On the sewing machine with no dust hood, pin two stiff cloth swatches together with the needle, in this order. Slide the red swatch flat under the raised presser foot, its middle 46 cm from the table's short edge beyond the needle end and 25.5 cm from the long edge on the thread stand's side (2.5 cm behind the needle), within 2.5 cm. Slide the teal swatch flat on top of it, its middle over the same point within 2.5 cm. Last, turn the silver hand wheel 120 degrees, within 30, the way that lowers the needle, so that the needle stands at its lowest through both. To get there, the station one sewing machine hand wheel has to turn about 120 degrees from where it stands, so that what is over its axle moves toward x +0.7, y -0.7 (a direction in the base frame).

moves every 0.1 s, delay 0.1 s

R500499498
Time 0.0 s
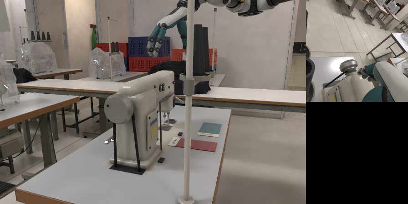C513 R516507433500600500409500458096t515488623i521606624m504606625r487607622l472604602e598460498

Rm500498500
Ri498500500m500481499r500489501l500498501
Ri496500500m500456485r500458494l502476507
Ri495500500m502445462r502437467l506446496
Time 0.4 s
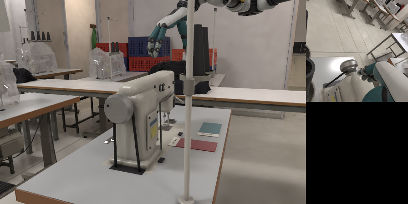C513 R516507433500600500409500458092t515488623i519606624m504584623r487591622l472598605e598460498

Rm502458456r503449447l507439468
Ri498500500m502482469r502476456l505461455
Rr501496479l501489465
Rm500499494l500501483
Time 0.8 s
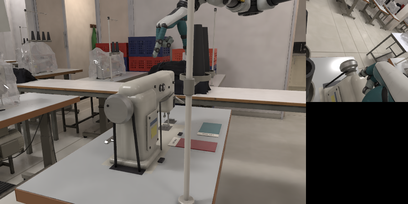C513 R516507433500600500409500458072t515488623i516605624m506544579r490540571l478538566e598460498

Rm500500495r500500498
R500495499r500501496l501500497e499499500
R500489499e500488500
R500482498r500500498e500476501
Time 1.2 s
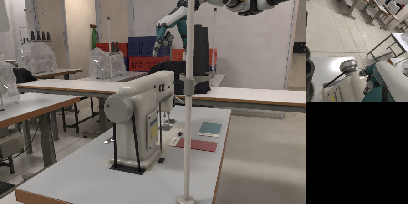C513 R516505433500600500409500458072t515488623i516605624m506544574r490540567l479539560e598458498

R500481498r500500499e500473500
R501487498e500482500
Re500493500
hold
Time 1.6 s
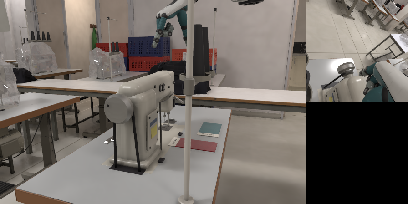C513 R516500433500600500409500458072t515488623i516605624m506544574r490540566l479539560e598449498

hold
hold
hold
R499500501500506500500
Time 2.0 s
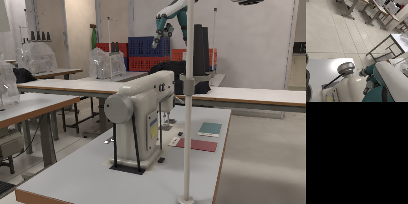C513 R516500433500600500409500458072t515488623i516605624m506544574r490540566l479539560e598450498

R499504505499512499500
R500507507499516498500e504527500
R501508508498518498500e503529499
R503508508499519498500e503524498
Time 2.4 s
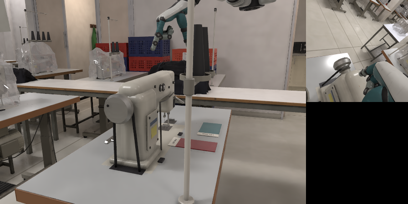C513 R516503436502600498403502478072t515488623i516605624m506544574r490540566l479539560e599458498

R504506508499520498500e503513499
R506509507499519498500e503515499
R506508508499519498500e503516498
R507507508499519499500e502517499
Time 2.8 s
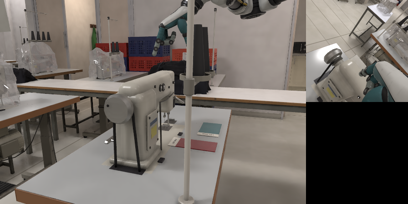C513 R518507440504600495400504505072t515488623i516605624m506544574r490540566l479539560e600464497

R507507509499520499500e503518498
R508508509499520499500
R508508509499519499500e504518497
R508509510499519499500e504517498
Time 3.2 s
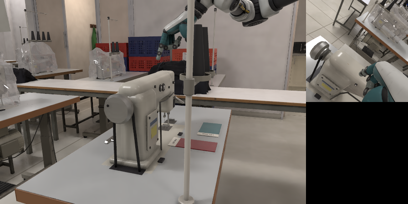C513 R521510444503600492405506532072t515488623i516605624m506544574r490540566l479539560e602471496

R508510510499519500500e504518496
R508511510499519500500e506519496
R509513510499519500500
R509514510499519501500
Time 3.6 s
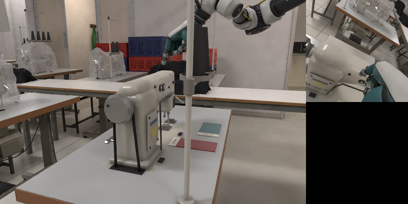C513 R524515449500599489418507556072t515488623i516605624m506544574r490540566l479539560e604479494

R509516511499519501500
R509518511499519501500
R509520511499519501500
R510523511498520502500
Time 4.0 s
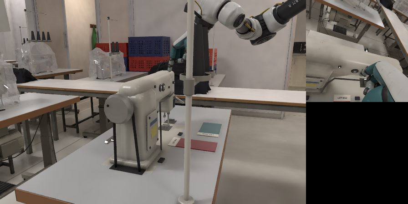C513 R528523454495599487436507576072t515488623i516605624m506544574r490540566l479539560e609490490

R511526512498520502500
R512529512499519502500
R512533512499519502500
R513536512499519503500
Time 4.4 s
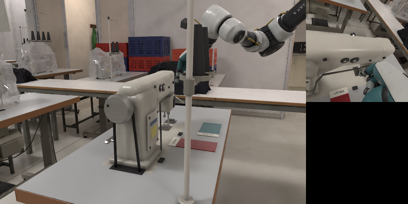C513 R532535459489599487459507591072t515488623i516605624m506544574r490540566l479539560e615500485

R515539512499519503500
R517543512500519504500
R518546512500519504500
R519548510501519504500
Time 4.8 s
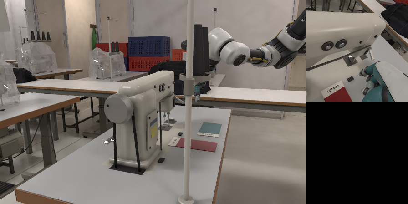C513 R538553464481598490484507599072t515488623i516605624m506544574r490540566l479539560e625511477

R519549508501519503500
R518548504502519503500
R516547501503519503500
R512542497504519503500
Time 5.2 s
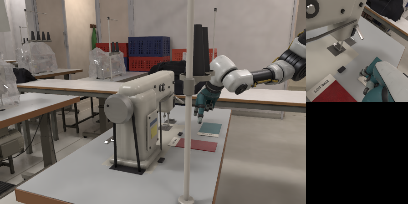C513 R546573467475597499511504599072t515488623i516606624m506544574r490540566l479539560e633521463

R507536493504518503500
R503526490504516503500
R499516489503512502500
R499507492502507501500
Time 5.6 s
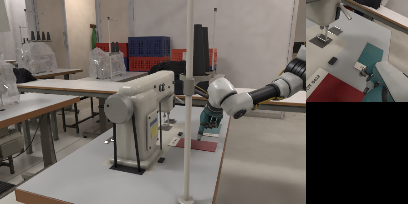C513 R547585465472596509533500595072t515488623i516605624m506544574r490540566l479539560e630526449

hold
R500499500500501500500
R500498500
hold
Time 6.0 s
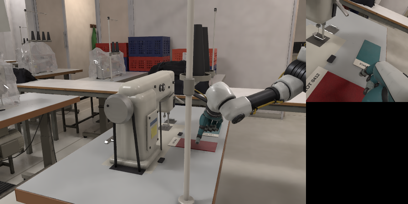C513 R547586464472596511535500594072t515488623i516606624m506544574r490540566l479539560e629527448

R500502500
R500509501
R500514501
R500514500
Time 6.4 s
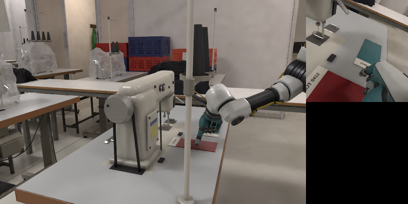C513 R547589465472596511535500594072t515488623i516606624m506544574r490540566l479539560e629527447

R500511500
R500509499
R500506499
hold
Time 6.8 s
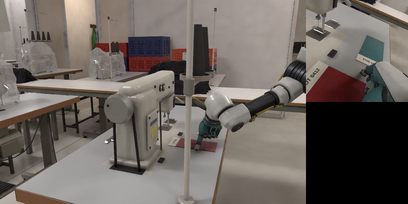C513 R547594465472596511535500594072t515488623i516606624m506544574r490540566l479539560e628527445

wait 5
R500498499i499500500
hold
hold
Rt500505501i500496501
hold
Rt500505501i500495501
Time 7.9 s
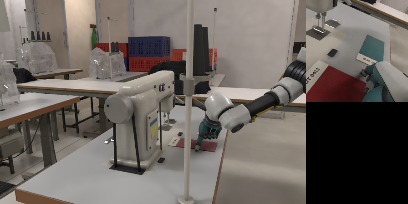C513 R547594465472596511535500594067t515491624i515603624m506544574r490540566l479539560e628527445

Rt499505501i500494501
Rt499510502i500490502m500500498r500500498l500500498
Rt500514502i501486502m500500497r500500497l500500497
R501500499t500514502i500487502m500500497r500500497l501500497
Rt500507501i500494501m500500497r500500497l501500497
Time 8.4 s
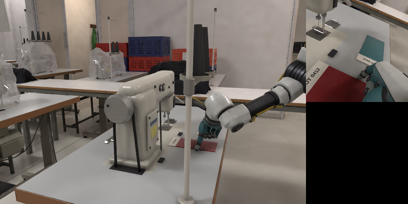C513 R547593465472595511535500594057t515497625i515595626m506544572r490540564l479539558e628527446

Rm500500497r500500497
Rm500500497r500500497l500500498
R502501499m500500497l500501498
R508501500m500500497r500501498
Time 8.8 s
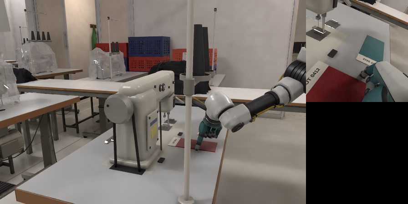C513 R547593465472595511535500594057t516498625i515595626m506544568r490540561l479539555e628527446

R516501502
R521501503t499506501l500501499
R523501503r500501499
R523501503t498506501
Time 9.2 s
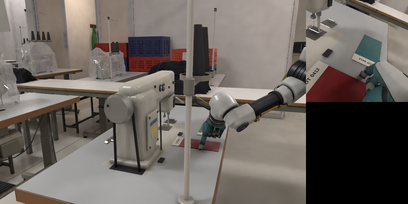C513 R552593466472595511535500594057t516497625i516594626m506544566r490541559l479541553e634527448

R523501503
R521501503
R519501503
R513501501
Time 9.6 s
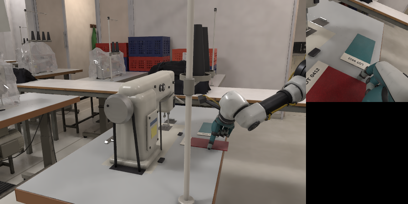C513 R561593467472595511535500594057t516497625i516594626m506544566r490541559l479541553e642526452

Rm500500501l500499501
Rr499500501
hold
hold
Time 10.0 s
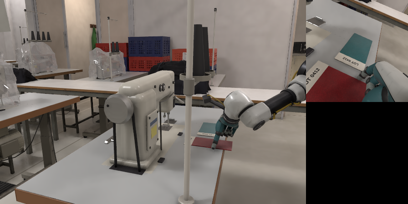C513 R563593467472595511535500594057t516497625i516595626m506544567r490541560l478540554e643526452

R501500499t499503500i500498500
Rt500499500i500499500r501500499
R501499500t500498500i500502500
R501498499t500496500i500504500
R505496497t500494498i500509498m500500502r500500502l500500501
R510494495t499494498m500500504r500498503l501499502
R517494492i500505498m500500505r500498503l501499504
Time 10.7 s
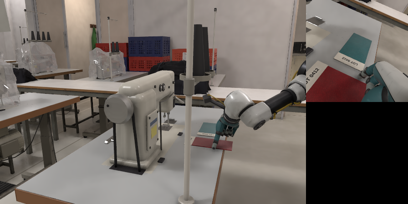C513 R564593467472596510535500594066t516492624i516601625m506544568r491541560l478540555e645526452

R522497490t499497499m500500505r500499503l501499504
R524500490i500502500l500500503
R520502491r500500502
R512505494l500500501
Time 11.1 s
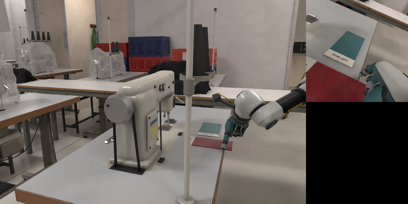C513 R573592464472596511535500594071t515488623i516606624m506544574r491539564l479539559e653526450

R504508497r499500502
hold
R499501498r500501501
Rr500501501
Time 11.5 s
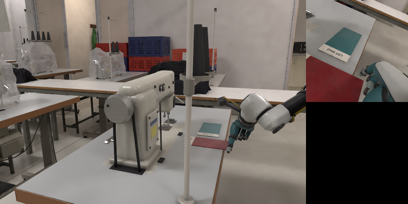C513 R575595463472595511535500594072t515488623i516606624m506544574r490539565l479539560e654526449

hold
hold
Rm500500501
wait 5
R500500500t500513502i499486502
R499500500500500499500t500509502i499491502
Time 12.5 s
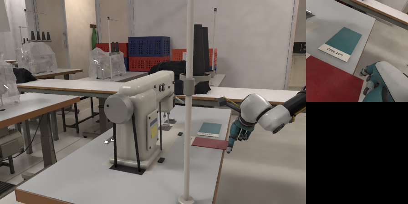C513 R575595462472596510535500594071t515488623i516605624m506544575r490540566l479539560e654526449

Rt500517503i500484503m500500498r500500498l500500498
R499499499t500506501i500494501m500500499r500500499l501500500
Rt500517502i501482502m500500497r500500498l500500498
Rt501528501i502471501m500500497r500500497l500500497
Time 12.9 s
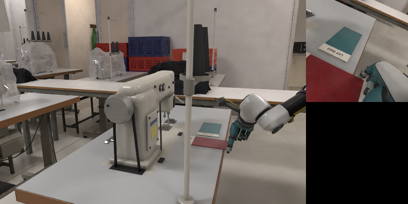C513 R575595463473596510535500594059t515496625i515597626m506544573r490540565l479539559e653526449

Rt501532500i502468500l501500497
Rm500500497r500500497l501501497
R500495499501500503500m500500497r500500497
R501491498501500505500m500500497l500500498
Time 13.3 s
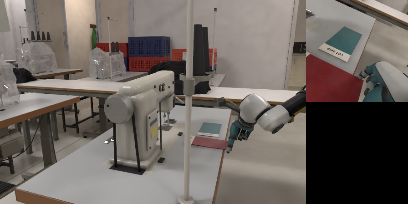C513 R575595463473596510535500594058t515497625i515596626m506544570r490540561l479540555e654526449

R502489498502500506500m500500497r500501497l500500498
R501489498502500505500
R500493499502500503500m500500497r500501497l500501498
hold
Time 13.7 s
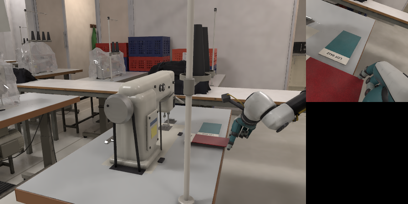C513 R575591462466593513535500594058t515497625i515596626m506544566r490541558l479540553e657525449

Rm501501497r500501498
hold
Rr499501499l500501499
hold
R500498501
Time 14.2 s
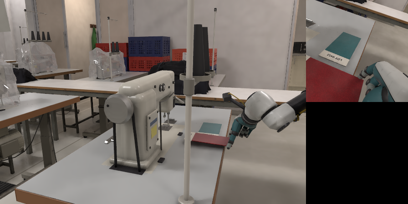C513 R575591463465593513535500594058t515497625i515596626m507545563r490542556l478541551e657525449

R503498511500499500500
R506498524500498499500
R509499535499497499500
R510499540499497499500
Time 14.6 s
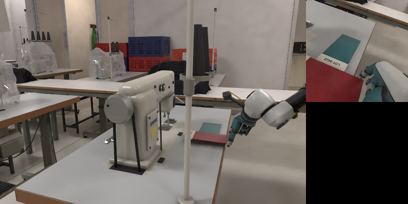C513 R577591471466593512533500594058t515497625i515596626m507545563r490542556l478542551e659521459

R512498542500497499500
R511497542500497499500
R509497542500496498500
R505498541500496498500
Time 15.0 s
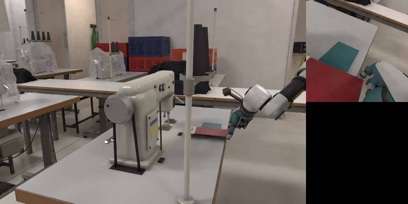C513 R582591489467594510528500596058t515497625i515596626m507545563r490542556l478542551e660510477

R493498532499498497500t502531500i501469500r500501500
R479499522499499496500
R470498513499500496500
R470498508500500496500
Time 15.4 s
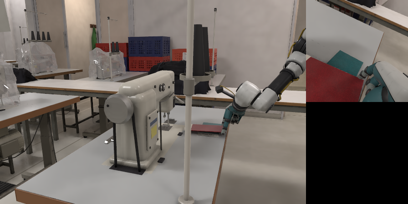C513 R576591500471595507526501596058t515497625i515596626m507545563r490543556l478542551e651505484

R472498506500500497500
R474499505500500498500
R474499506
R474499506
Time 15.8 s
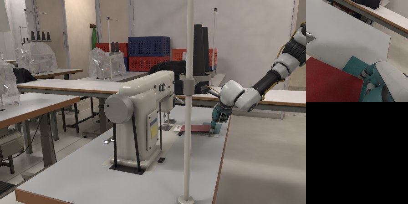C513 R565591503474596507526500596058t515497625i515596626m507545563r490543556l478542551e642508483

R473498505
R473498505
R473499505
R475499505
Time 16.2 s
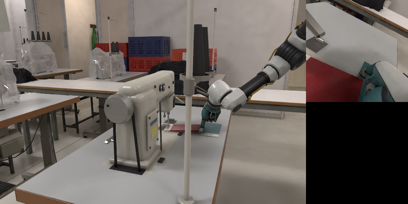C513 R554591505474596507526500596058t515497625i515596626m507545563r490543556l478542551e633511479

R476500505
R478500505501500501500
R482502503501500502500
R486502502501500503500
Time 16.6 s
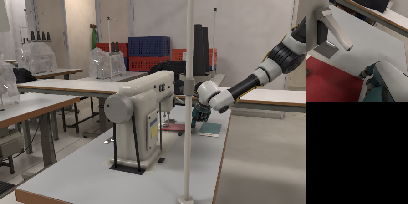C513 R545592508473596507526500596058t515497625i515596626m507545563r490543556l478542551e625513474

R489503502501500503500
R490502502501500503500
R494501500
hold
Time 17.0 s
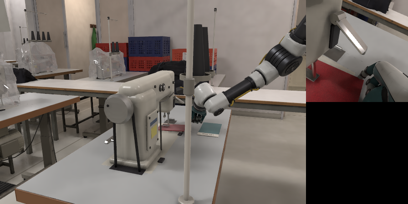C513 R541593509470595508526500596058t515497625i515596626m507545563r490543556l478542551e622515471

R500500499
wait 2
Rt500515501i501484501
R501500498t500501500i501500500
R502500498t500498500i500502500
Rt500496500i500504500
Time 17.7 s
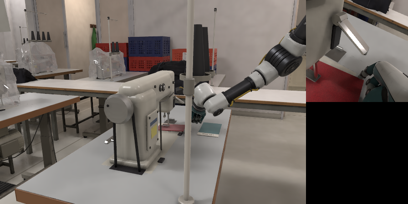C513 R541593509469595508526500596060t515496624i515597625m507545563r490543556l478542551e622515471

R503499499t500493499i500507499m500499503r500499502l500499501
Rt499493498i500508498m500499507r500497503l501497503
R504496498i500507497m499498507r500498506l501498505
R505492497m499499507r500499504
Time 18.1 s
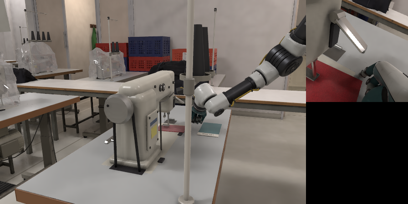C513 R541594509470595508526500596071t515489623i515605624m507544567r490541558l478539553e623515472

R511489496t500499500i500501500m499500505r500500503l500500502
R517488495i500499501r500500502l500501503
R522488494t500501500i500498501r500500502
R522488494r500500502
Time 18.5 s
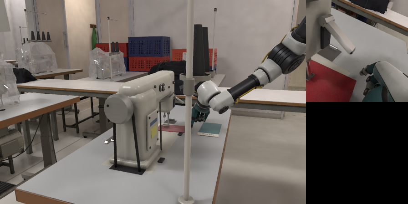C513 R547590507469595508526500596074t515487623i515607623m506543573r490540563l478539557e630511478

R514492495r500500502l500500501
R505496497m500500501r500500502
Rr500500502l500499501
hold
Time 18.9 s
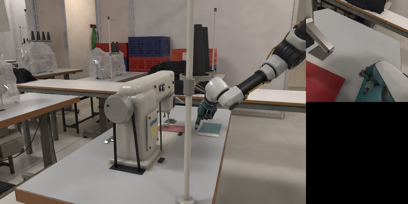C513 R552588506469595508526500596071t515488623i515604624m506543574r490540565l478540559e633509481

Rl501500501
hold
R500498499l501500500
hold
R499498500
hold
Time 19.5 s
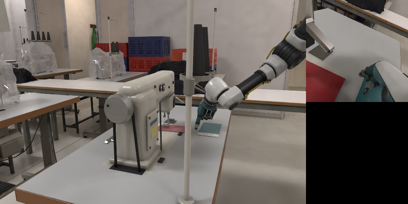C513 R552588506469595508526500596071t515488623i515604624m506543575r490540566l479539559e633509481

R499498499
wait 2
R500493500501494499500
R500487501502489498500
R501486503503485497500
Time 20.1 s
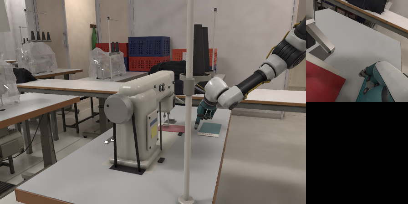C513 R551586506470595507521499598071t515488623i515604624m506543575r490540566l479539559e634507484

R503490503503483497500
R505493503503482496500
R506496503503481495500
R506499502503482495500
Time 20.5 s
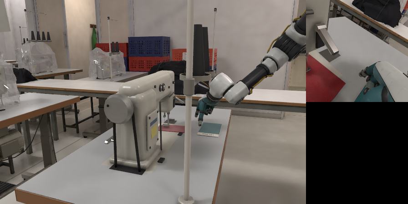C513 R553583508474596504497495600071t515488623i515604624m506543575r490540566l479539559e638499490

R506500502503482496500
R507500501503482496500
R507500501503482496500
R507500501503482496500
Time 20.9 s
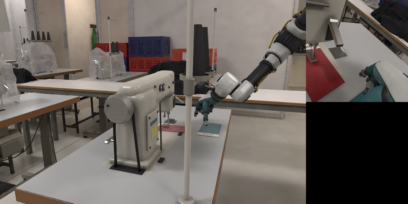C513 R556583509479598502472492596071t515488623i515604624m506543575r490540566l479539559e641494494

R507499501503482495500
R506498500503482495500
R505497499503482495500
R505497500503482495500
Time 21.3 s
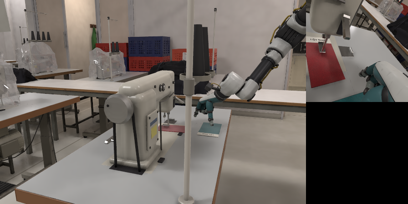C513 R559584509485599502448491585071t515488623i515604624m506543575r490540566l479539559e642487498

R505497500503482495500
R505497500503483494500
R505497499503483494500
R505498499503483494500
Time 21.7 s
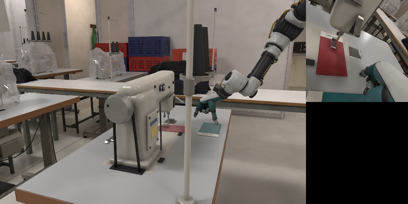C513 R561583510493600503427492568071t515488623i515604624m506543575r490540566l479539559e640480502

R506500500503482494500
R507502501502482494500
R509505501502483494500
R511508500502485495500
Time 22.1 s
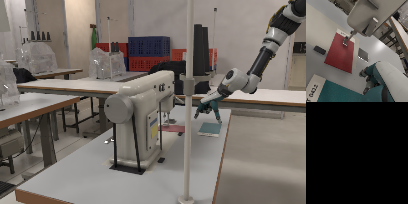C513 R564584510500600506412497548071t515488623i515604624m506543575r490540566l479539559e638476503

R511508499502489497500
R507505498501493498500
hold
hold
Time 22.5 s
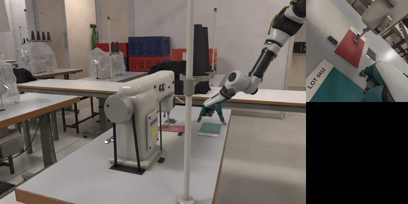C513 R568587510503600508406500535071t515488623i515604624m506543575r490540566l479539559e641478503

hold
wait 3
R499497499
hold
hold
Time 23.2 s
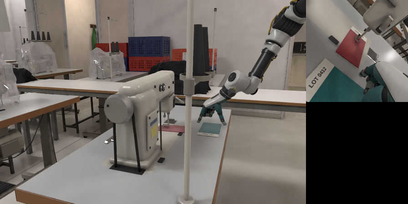C513 R568587510503600508406500535071t515488623i515604624m506543575r490540566l479539559e640478503

hold
R500504499
R500509499501501500500
R500511499
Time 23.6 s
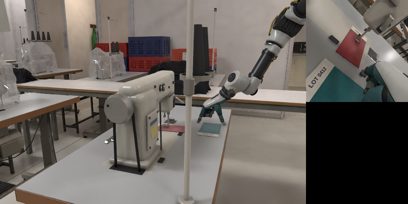C513 R568589510503600508407500536071t515488623i515604624m506543575r490540566l479539559e643482501

R500509499
R500508499
R500506498
R500503499
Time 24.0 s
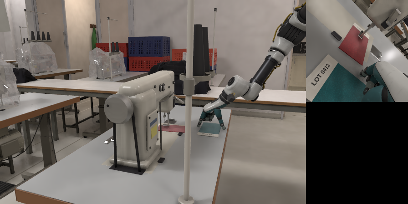C513 R568593510503600509407500536071t515488623i515604624m506543575r490540566l479539559e645488498

hold
hold
Rt500509501i500495501
Rt500509502
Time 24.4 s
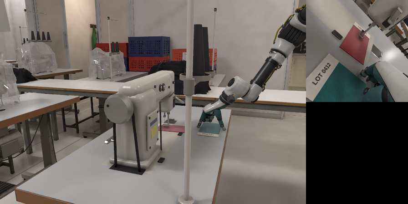C513 R568594510503600509407500536070t515489623i515603624m506543575r490540566l479539559e645488498

Ri500495501
Rt500501502
Rt500504502i500496501m500500498r500500498l500500499
Rt501509503i501492502m501500497r500500497l500500497
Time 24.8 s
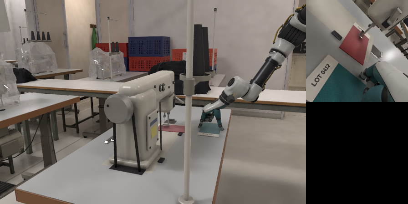C513 R568594510503600509407500536061t514494625i515597626m506543574r490540566l479539559e645488498

Rt501510502
Rt501505501i501498500m500500497r500500497l501500497
Rt500503501m500500497r500500497
R500500499m500500497l500501498
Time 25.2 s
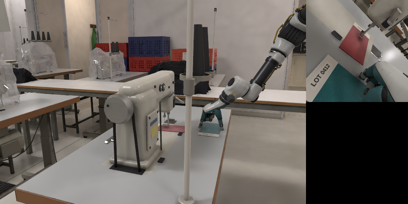C513 R568593510503600509407500536059t514495625i515596627m506544570r490540562l479539556e645488498

Rt500504501m500500497r500501498
R502500497499504500500
R503500496497509501500
R504500494496514502500
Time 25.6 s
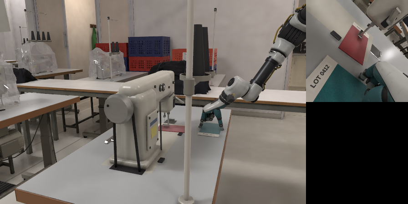C513 R568593510503600507409500541059t513495625i515595627m506544567r490541560l479540554e645488498

R504500494496517502500t503505501r500501499
R504500493495519502500
R504500493495520503500
R504500493496520503500
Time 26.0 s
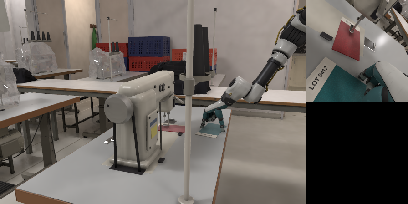C513 R569593507500600500422499562059t514495625i516595627m506544567r490542560l479540554e647490496

R504500493496519503500t503505501i498499500
R504500493496519504500
R505500492496519504500
R504500492497520504500
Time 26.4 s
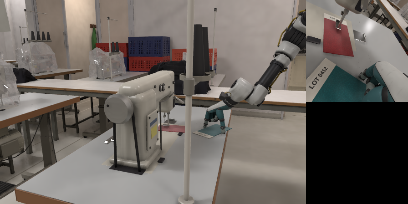C513 R570593505493600496440499580059t515496625i514596627m506544567r490542559l479540554e649493495

R504500492497519504500
R504500492497519505500
R504501492498519505500
R503501491498520505500
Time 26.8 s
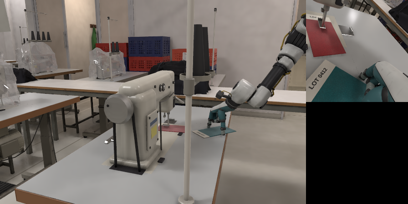C513 R572593502486599495463499593059t515496625i514596627m506544567r490542559l479540554e651497492

R504501491498520505500
R503501490499520505500
R503501491500519505500
R503501491500519505500t500504501i500497500
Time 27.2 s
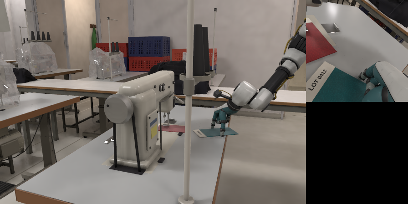C513 R573593499478597498489500599059t515496625i514596627m506544567r490542559l479540554e652502487

R503501491500519505500
R502501492500516505500
R502501493500512504500
R501501495500507502500t501506501i499500500
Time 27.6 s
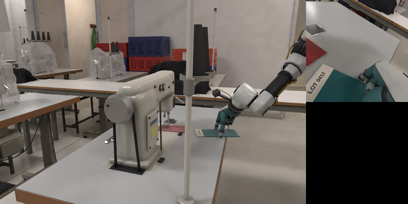C513 R573593497471596503510500600059t514495625i515594627m506544567r490542559l479540554e653507482

R501501497
hold
hold
hold
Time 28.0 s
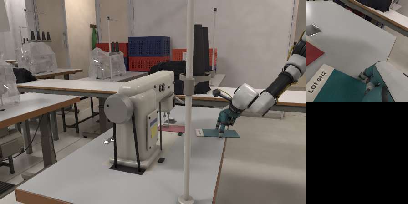C513 R574593497471596503512500599059t515495625i515595627m506544567r490542559l479540554e653507482

R500500499t500502500i500499500
Rt501500500i501500500
R500499499t500498500i500502500
R500498499t500496499i500504499
R504496498
R510494497
R518495497t500497499i500503499m500500502r500499502l500500501
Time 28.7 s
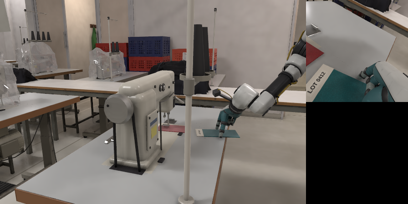C513 R575593496471596504513500599064t515492624i515599626m506544567r490542559l479540554e654506483

R523497496500499500500i500504499m500500504r500498503l500499502
R526499496t500497499i500505498m500500505r500499505l500499504
R526499495500499500500t500498500i500504499m500500504r500500504
R523501496m500500503r500500502
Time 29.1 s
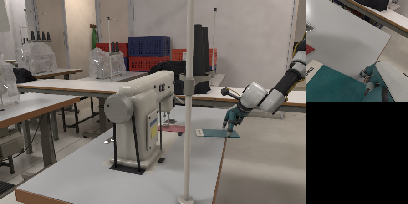C513 R584592495471596504512500599069t515489623i515602625m506543572r490540563l478539557e661502484

R520503496500499500500i500504499r500500502l501500502
R512506497
R505507498
R500505499
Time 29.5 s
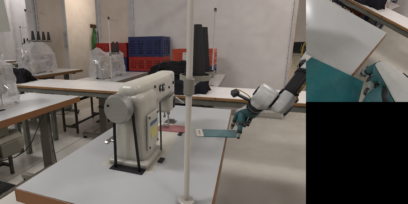C513 R591594494471596503511500599071t515488623i515605624m506543574r490540566l479539560e666503482

R499501499
hold
hold
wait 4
R500499500
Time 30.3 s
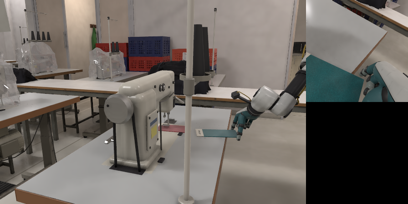C513 R591595494471596503511500599072t515488623i515606624m506543574r490540566l479539560e666503481

hold
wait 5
Rt500502501i500497501
R499498498t500516502i500484502
Rt500511503i500489503r500500499l500500499
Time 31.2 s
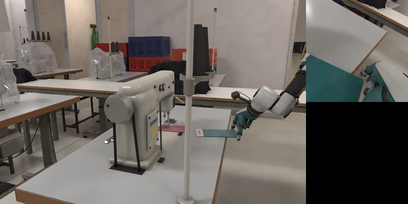C513 R591595494471596503511500599066t515491624i515600625m506543574r490540566l479539560e666503481

Rt501504500i500495500r499500500l500500499
R499498499t500506502i500492502r500500499
Rt500516502i501479502m500500497r500500497l500500498
Rt500530503i502469501l501500497
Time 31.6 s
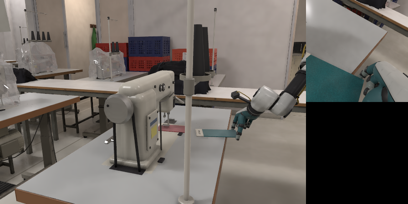C513 R591595494471596503511500599060t515494625i515595626m506543573r490540565l479539559e666503482

R500499499501499499500m500500497r500500497
R500498499501499500500t501531502m500500497r500500497l501501498
R500494499500500502500t501530502m500500497l500500498
R501491498500500505500m500500497r500500497l500500498
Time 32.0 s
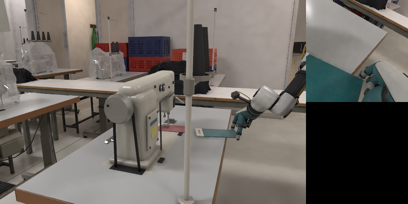C513 R591594494470595503510500599059t515496625i516595626m506543569r490540561l479540555e666502482

R501489499501500506500
R501490498501500506500i500471500m500500497r500501497l500501498
R500492499
hold
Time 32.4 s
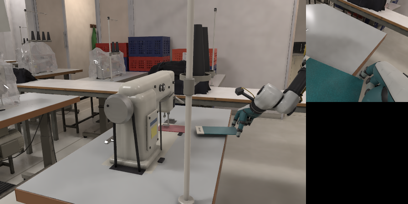C513 R591591494463593504510499599059t515496625i515595626m506544566r490541558l479540553e668500483

Rm500501498r499501498l500501498
hold
hold
R487499503500504500500m500501499r500502499l500501499
R475500507500508499500
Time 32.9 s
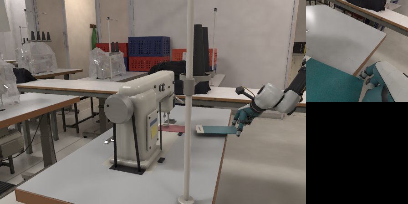C513 R591591494463593504511499599059t515496625i515595626m506545564r490542556l478541551e667500483

R465500510500510498500
R464501511500510498500
R465501509500507499500
R469501507500504499500
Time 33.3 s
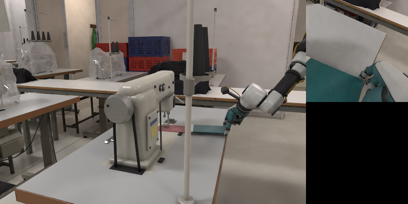C513 R577592499466594509524500597059t515496625i515595626m506545563r490543556l478542551e653506483

R473500506
R475500506500500499500
R476500505
R477499504
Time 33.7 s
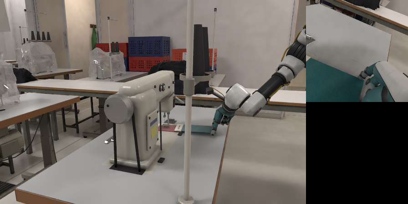C513 R566593502467594509525500597059t515496625i515595626m506545563r490543556l478542551e645509481

R479499503
R479499504
R478499504
R476498504
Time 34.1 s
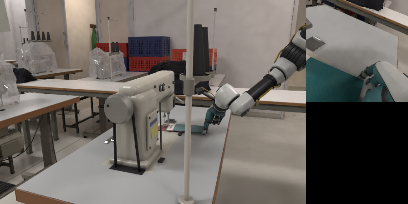C513 R558593504467594509525500597059t515496625i515595626m506545563r490543556l478542551e638512478

R475498505
R475499505
R476499504
R478499504
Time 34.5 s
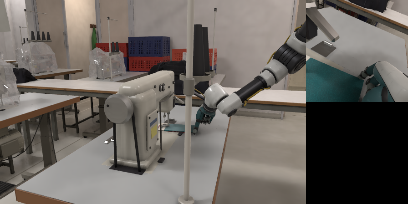C513 R547593507467594509525500597059t515496625i514595626m506545563r490543556l478542551e629514474

R482499503
R487500502
R493500500
hold
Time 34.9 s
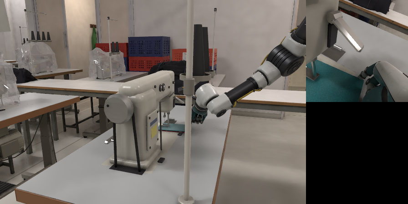C513 R541593509467594509525499597059t515496625i514595626m506545563r490543556l478542550e623515471

Rt500529502i503470500
hold
hold
R501500499t500515502i500485501
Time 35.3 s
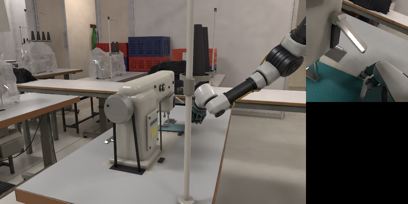C513 R540593509467594509525500597059t514496625i516595626m506545563r490543556l478542550e623515471

Rt501500500i498500500
Rt500498500i498502500
R502499499t500497499i499504499
R503499499t500497499i500506498m500499503r500499502l500499501
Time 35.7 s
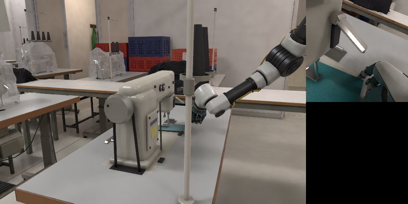C513 R540593509467594509525500597063t515493625i515598626m506545563r490543556l478542551e623515471

R503498499t500495499i501508498m500498507r500496504l501497503
R504496498t500495499i500509498m500498507r500499505l500498504
R505492497t500496499i500503499m500500507r500499503l501499506
R511489496t500499500r500501505l501499505
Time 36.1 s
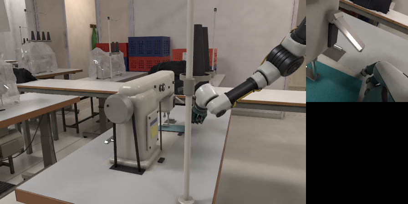C513 R542593508467594509525500597072t515488623i515607623m506543570r490541560l478540554e625514473

R517488495m500500503
R522488494m500500502l500500502
R521488494r500500502
R514492495l500500501
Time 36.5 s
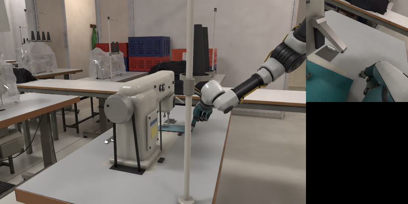C513 R549589506467594509525500597070t515488623i515602625m506543574r490541564l479539559e633510479

hold
R500498499r500499501
hold
hold
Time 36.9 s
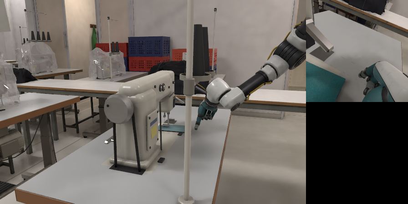C513 R551587506467594509525500597070t515488623i515602625m506544574r490541566l479539559e634509481

hold
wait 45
R499494495505497498500
R497488490510493496500
R497485486513491494500
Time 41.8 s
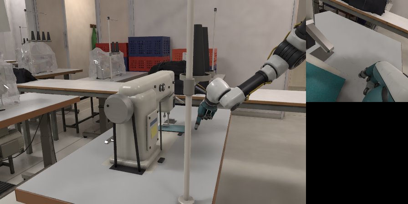C513 R551586505468594512523495597070t515488623i515602625m506544574r490540566l479539559e635511479

R497484484514490494500
R497485484515490493500
R498486484516490493500
R498487483516490492500
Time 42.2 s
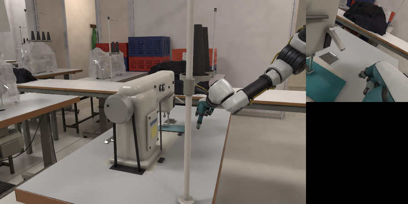C513 R550580500475593527507474596070t515488623i515602625m506544574r490540566l479539559e636516472

R498487483516491492500
R497488483515491492500
R498489482515491491500
R498489482516492491500
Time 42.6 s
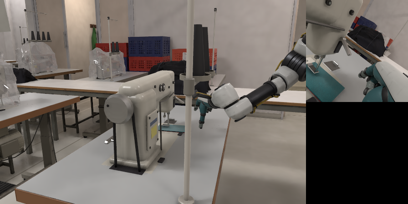C513 R550575494481588544490454588070t515488623i515602625m506544574r490540566l479539559e636521464

R497490482516492491500
R496490482515492490500
R495490482515492489500
R495490482515492490500
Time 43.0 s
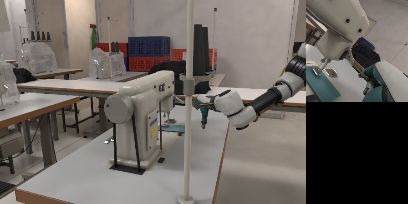C513 R549571488487579560474439575070t515488623i515602625m506544574r490540566l479539559e636525456

R495491482515492490500
R494491483514492490500
R493490482514492490500
R492490482515492489500
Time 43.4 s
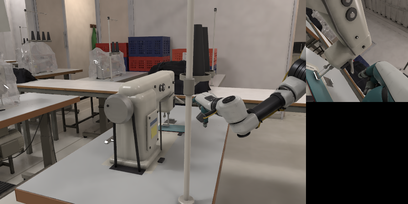C513 R546567481491567574456431557070t515488623i515602625m506544574r490540566l479539559e635527450

R491490482515492489500
R491490483515492490500
R492490483515491490500
R491489482515491490500
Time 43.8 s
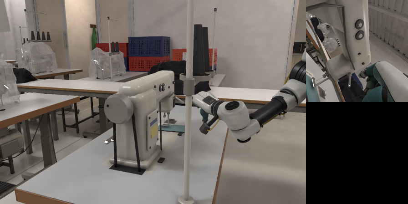C513 R543563475491551585440429536070t515488623i515602625m506544574r490540566l479539559e634528446

R490489482515492491500
R489490482515492491500
R490490482515491491500
R490490481515491491500
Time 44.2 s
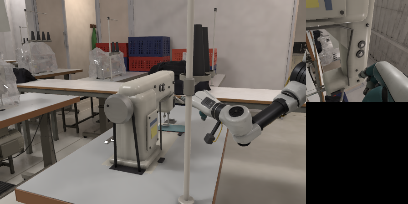C513 R538559468486534593427433514070t515488623i515602625m506544574r490540566l479539559e633528444

R490490481516491491500
R489490480516492491500
R489489479516492491500
R489490477516491492500
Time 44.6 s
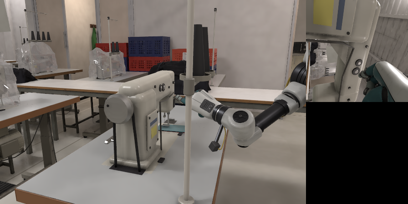C513 R534554460478515597419443491070t515488623i515602625m506544574r490540566l479539559e632528442

R490491477516491492500
R491491477516492492500
R491491476516492492500
R491492474516492492500
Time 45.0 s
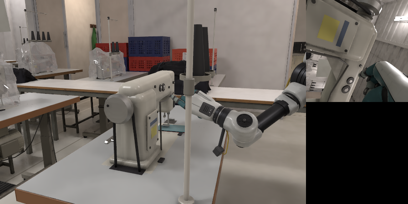C513 R529550451468496595415457469070t515488623i515602625m506544574r490540566l479539559e632529441

R491493474516492492500
R490494473517492493500
R490495473517493493500
R489497472517494492500
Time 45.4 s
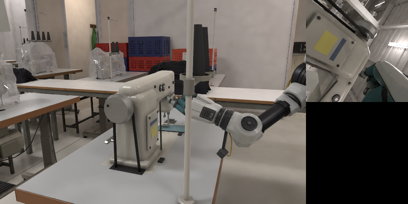C513 R524547440457479588416476452070t515488623i515602625m506544574r490540566l479539559e631529440

R489498471517494492500
R488499471518495492500
R486501472518496492500
R483503473517497492500
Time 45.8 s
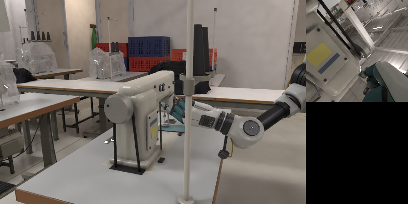C513 R519547428447464577418499443070t515488623i515602625m506544574r490540566l479539559e628529436

R481506474517498491500
R477507477517499491500
R474509480517501490500
R470510486516504489500
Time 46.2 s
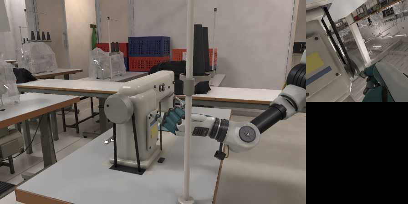C513 R510549418441453566420523444070t515488623i515602625m506544574r490540566l479539559e619528430

R469511491515506489500
R472509497512506491500
R478506500509506493500
R488502502504504495500
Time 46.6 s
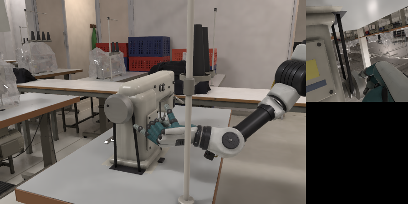C513 R498554415439449561421543457070t515488623i515602625m506544574r490540566l479539559e605523422

hold
hold
hold
hold
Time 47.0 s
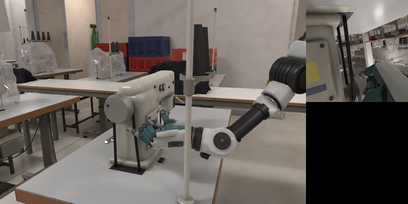C513 R496554416439450561421547460070t515488623i515602625m506544574r490540566l479539559e604523422

hold
hold
hold
R502499499
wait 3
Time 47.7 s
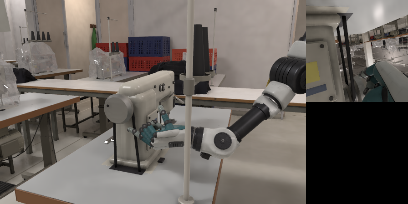C513 R496555415439450561421547460070t515488623i515602625m506544574r490540566l479539559e604523422

hold
R495494501501500501500
R489491501
R489489502
R494490501
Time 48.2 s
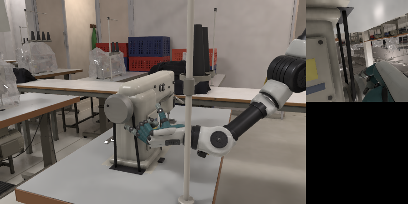C513 R493552416440449561421546461070t515488623i515602625m506544574r490540566l479539559e601521422

R499490501499499500500
R501492500499498500500
R503493500499498501500i499504498
R503494499499498502500i498504498
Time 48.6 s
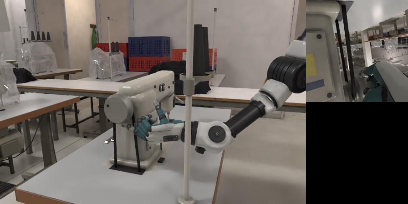C513 R492550416438450560422547458071t515488623i517604624m506544574r490540566l479539559e604523423

R505493499499497502500
R506493499498496502500
R506492500498495502500i496503498
R506492501498494502500
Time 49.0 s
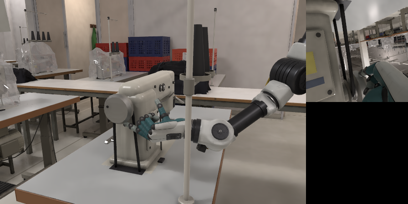C513 R494549416435451558424545454072t515488623i517605624m506544574r490540566l479539559e608524426

R505491502499493501500i495503498
R504490502500492500500
R502489502501491500500
R501489503502490500500i496503498
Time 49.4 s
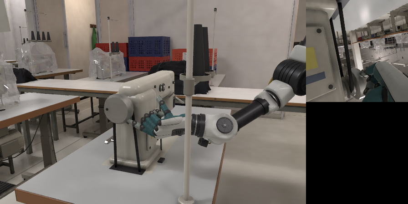C513 R496547417429451551430546445072t515488623i515605624m506544574r490540566l479539559e613526433

R500488504502489499500
R500488504501488499500
R499488504500488500500
R498489504500489501500i499503498
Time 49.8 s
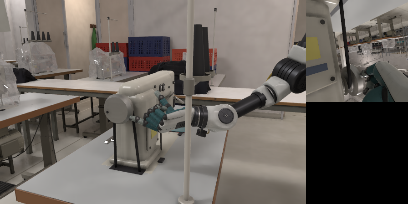C513 R496544418420452537441549436072t515488623i513605624m506544574r490540566l479539559e616525444

R498491504498491503500
R498493504496493504500i501504498
R498494503494495505500
R497494503492496506500i502504498
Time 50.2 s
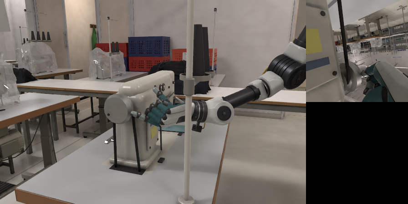C513 R496541419418451530447544427072t515488623i513606623m506544574r490540566l479539559e615523451

R497495502491498507500i502503499
R496495502491499508500
R496496501491501507500i503503499
R495497501491502506500
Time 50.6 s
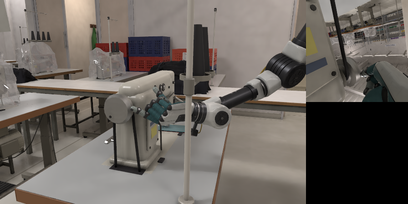C513 R496539420422447533446529421072t515488623i513606623m506544574r490540566l479539559e613523450

R495497500492504505500i504504498
R495497500493505504500i505505498
R495498500493506503500i505506498
R495499500494506502500i506506497
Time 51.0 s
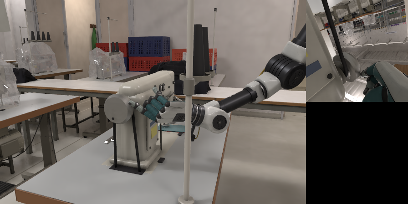C513 R495538420427446542442517420072t515488623i513605624m506544574r490540566l479539559e611523445

R495500500494505502500i506507497
R495500501495505502500i507507497
Ri507508497
hold
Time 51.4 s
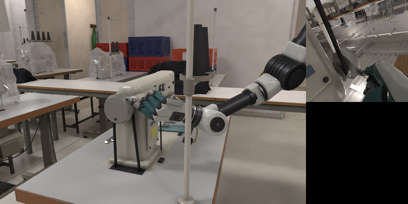C513 R494536420431447549438508422072t515488623i514606623m506544574r490540566l479539559e609523441

R499503500i507508497
hold
Ri507508497
R500502500
R504498498500501498500
R509496497501501498500
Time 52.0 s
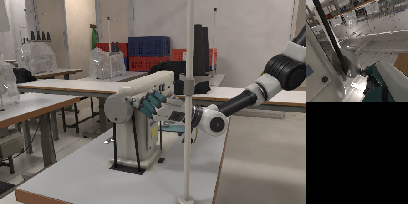C513 R494536420431447550437508422073t515487623i516607623m506544574r490540566l479539559e610523442

R515496497503501497500
R523500498505500496500i503505497
R531508501508499495500i496499500
R535515504511499493500i495497501
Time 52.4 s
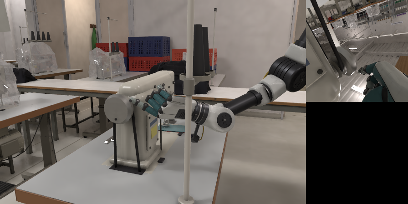C513 R501536419429448548438514423074t515487623i521610622m506544574r490540566l479539559e619525446

R537518506512499493500i495496501
R537518505512498493500
R537518505512498493500i499499500
R533516504511498493500
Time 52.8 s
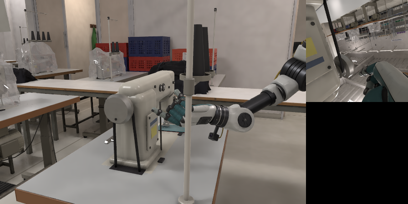C513 R515543421423449537442533425072t515487623i516605624m506544574r490540566l479539559e633525454

R528513503509499494500
R518508502506499496500
R508504500
R501500499501500500500
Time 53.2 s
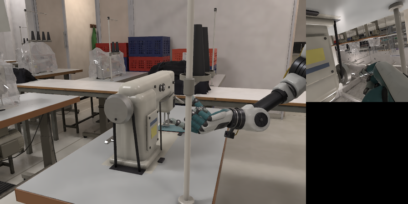C513 R525548422418451531446545429072t515487623i516605624m506544574r490540566l479539559e639524458

hold
hold
R500499499
hold
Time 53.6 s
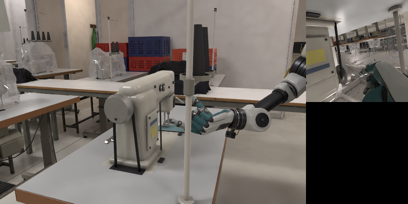C513 R525549422418451531446545429072t515487623i516605624m506544574r490540566l479539559e639524458

hold
hold
hold
hold
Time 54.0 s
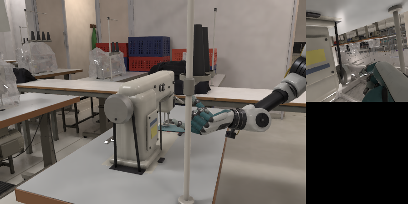C513 R525549422418451531446545429072t515487623i516605624m506544574r490540566l479539559e639524458

hold
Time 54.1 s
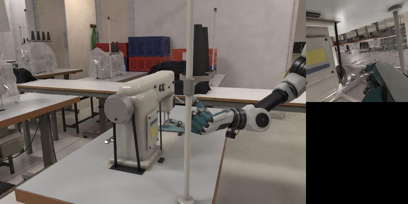C513 R525549422418451531446545429072t515487623i516605624m506544574r490540566l479539559e639524458

hold
hold
hold
hold
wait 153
done
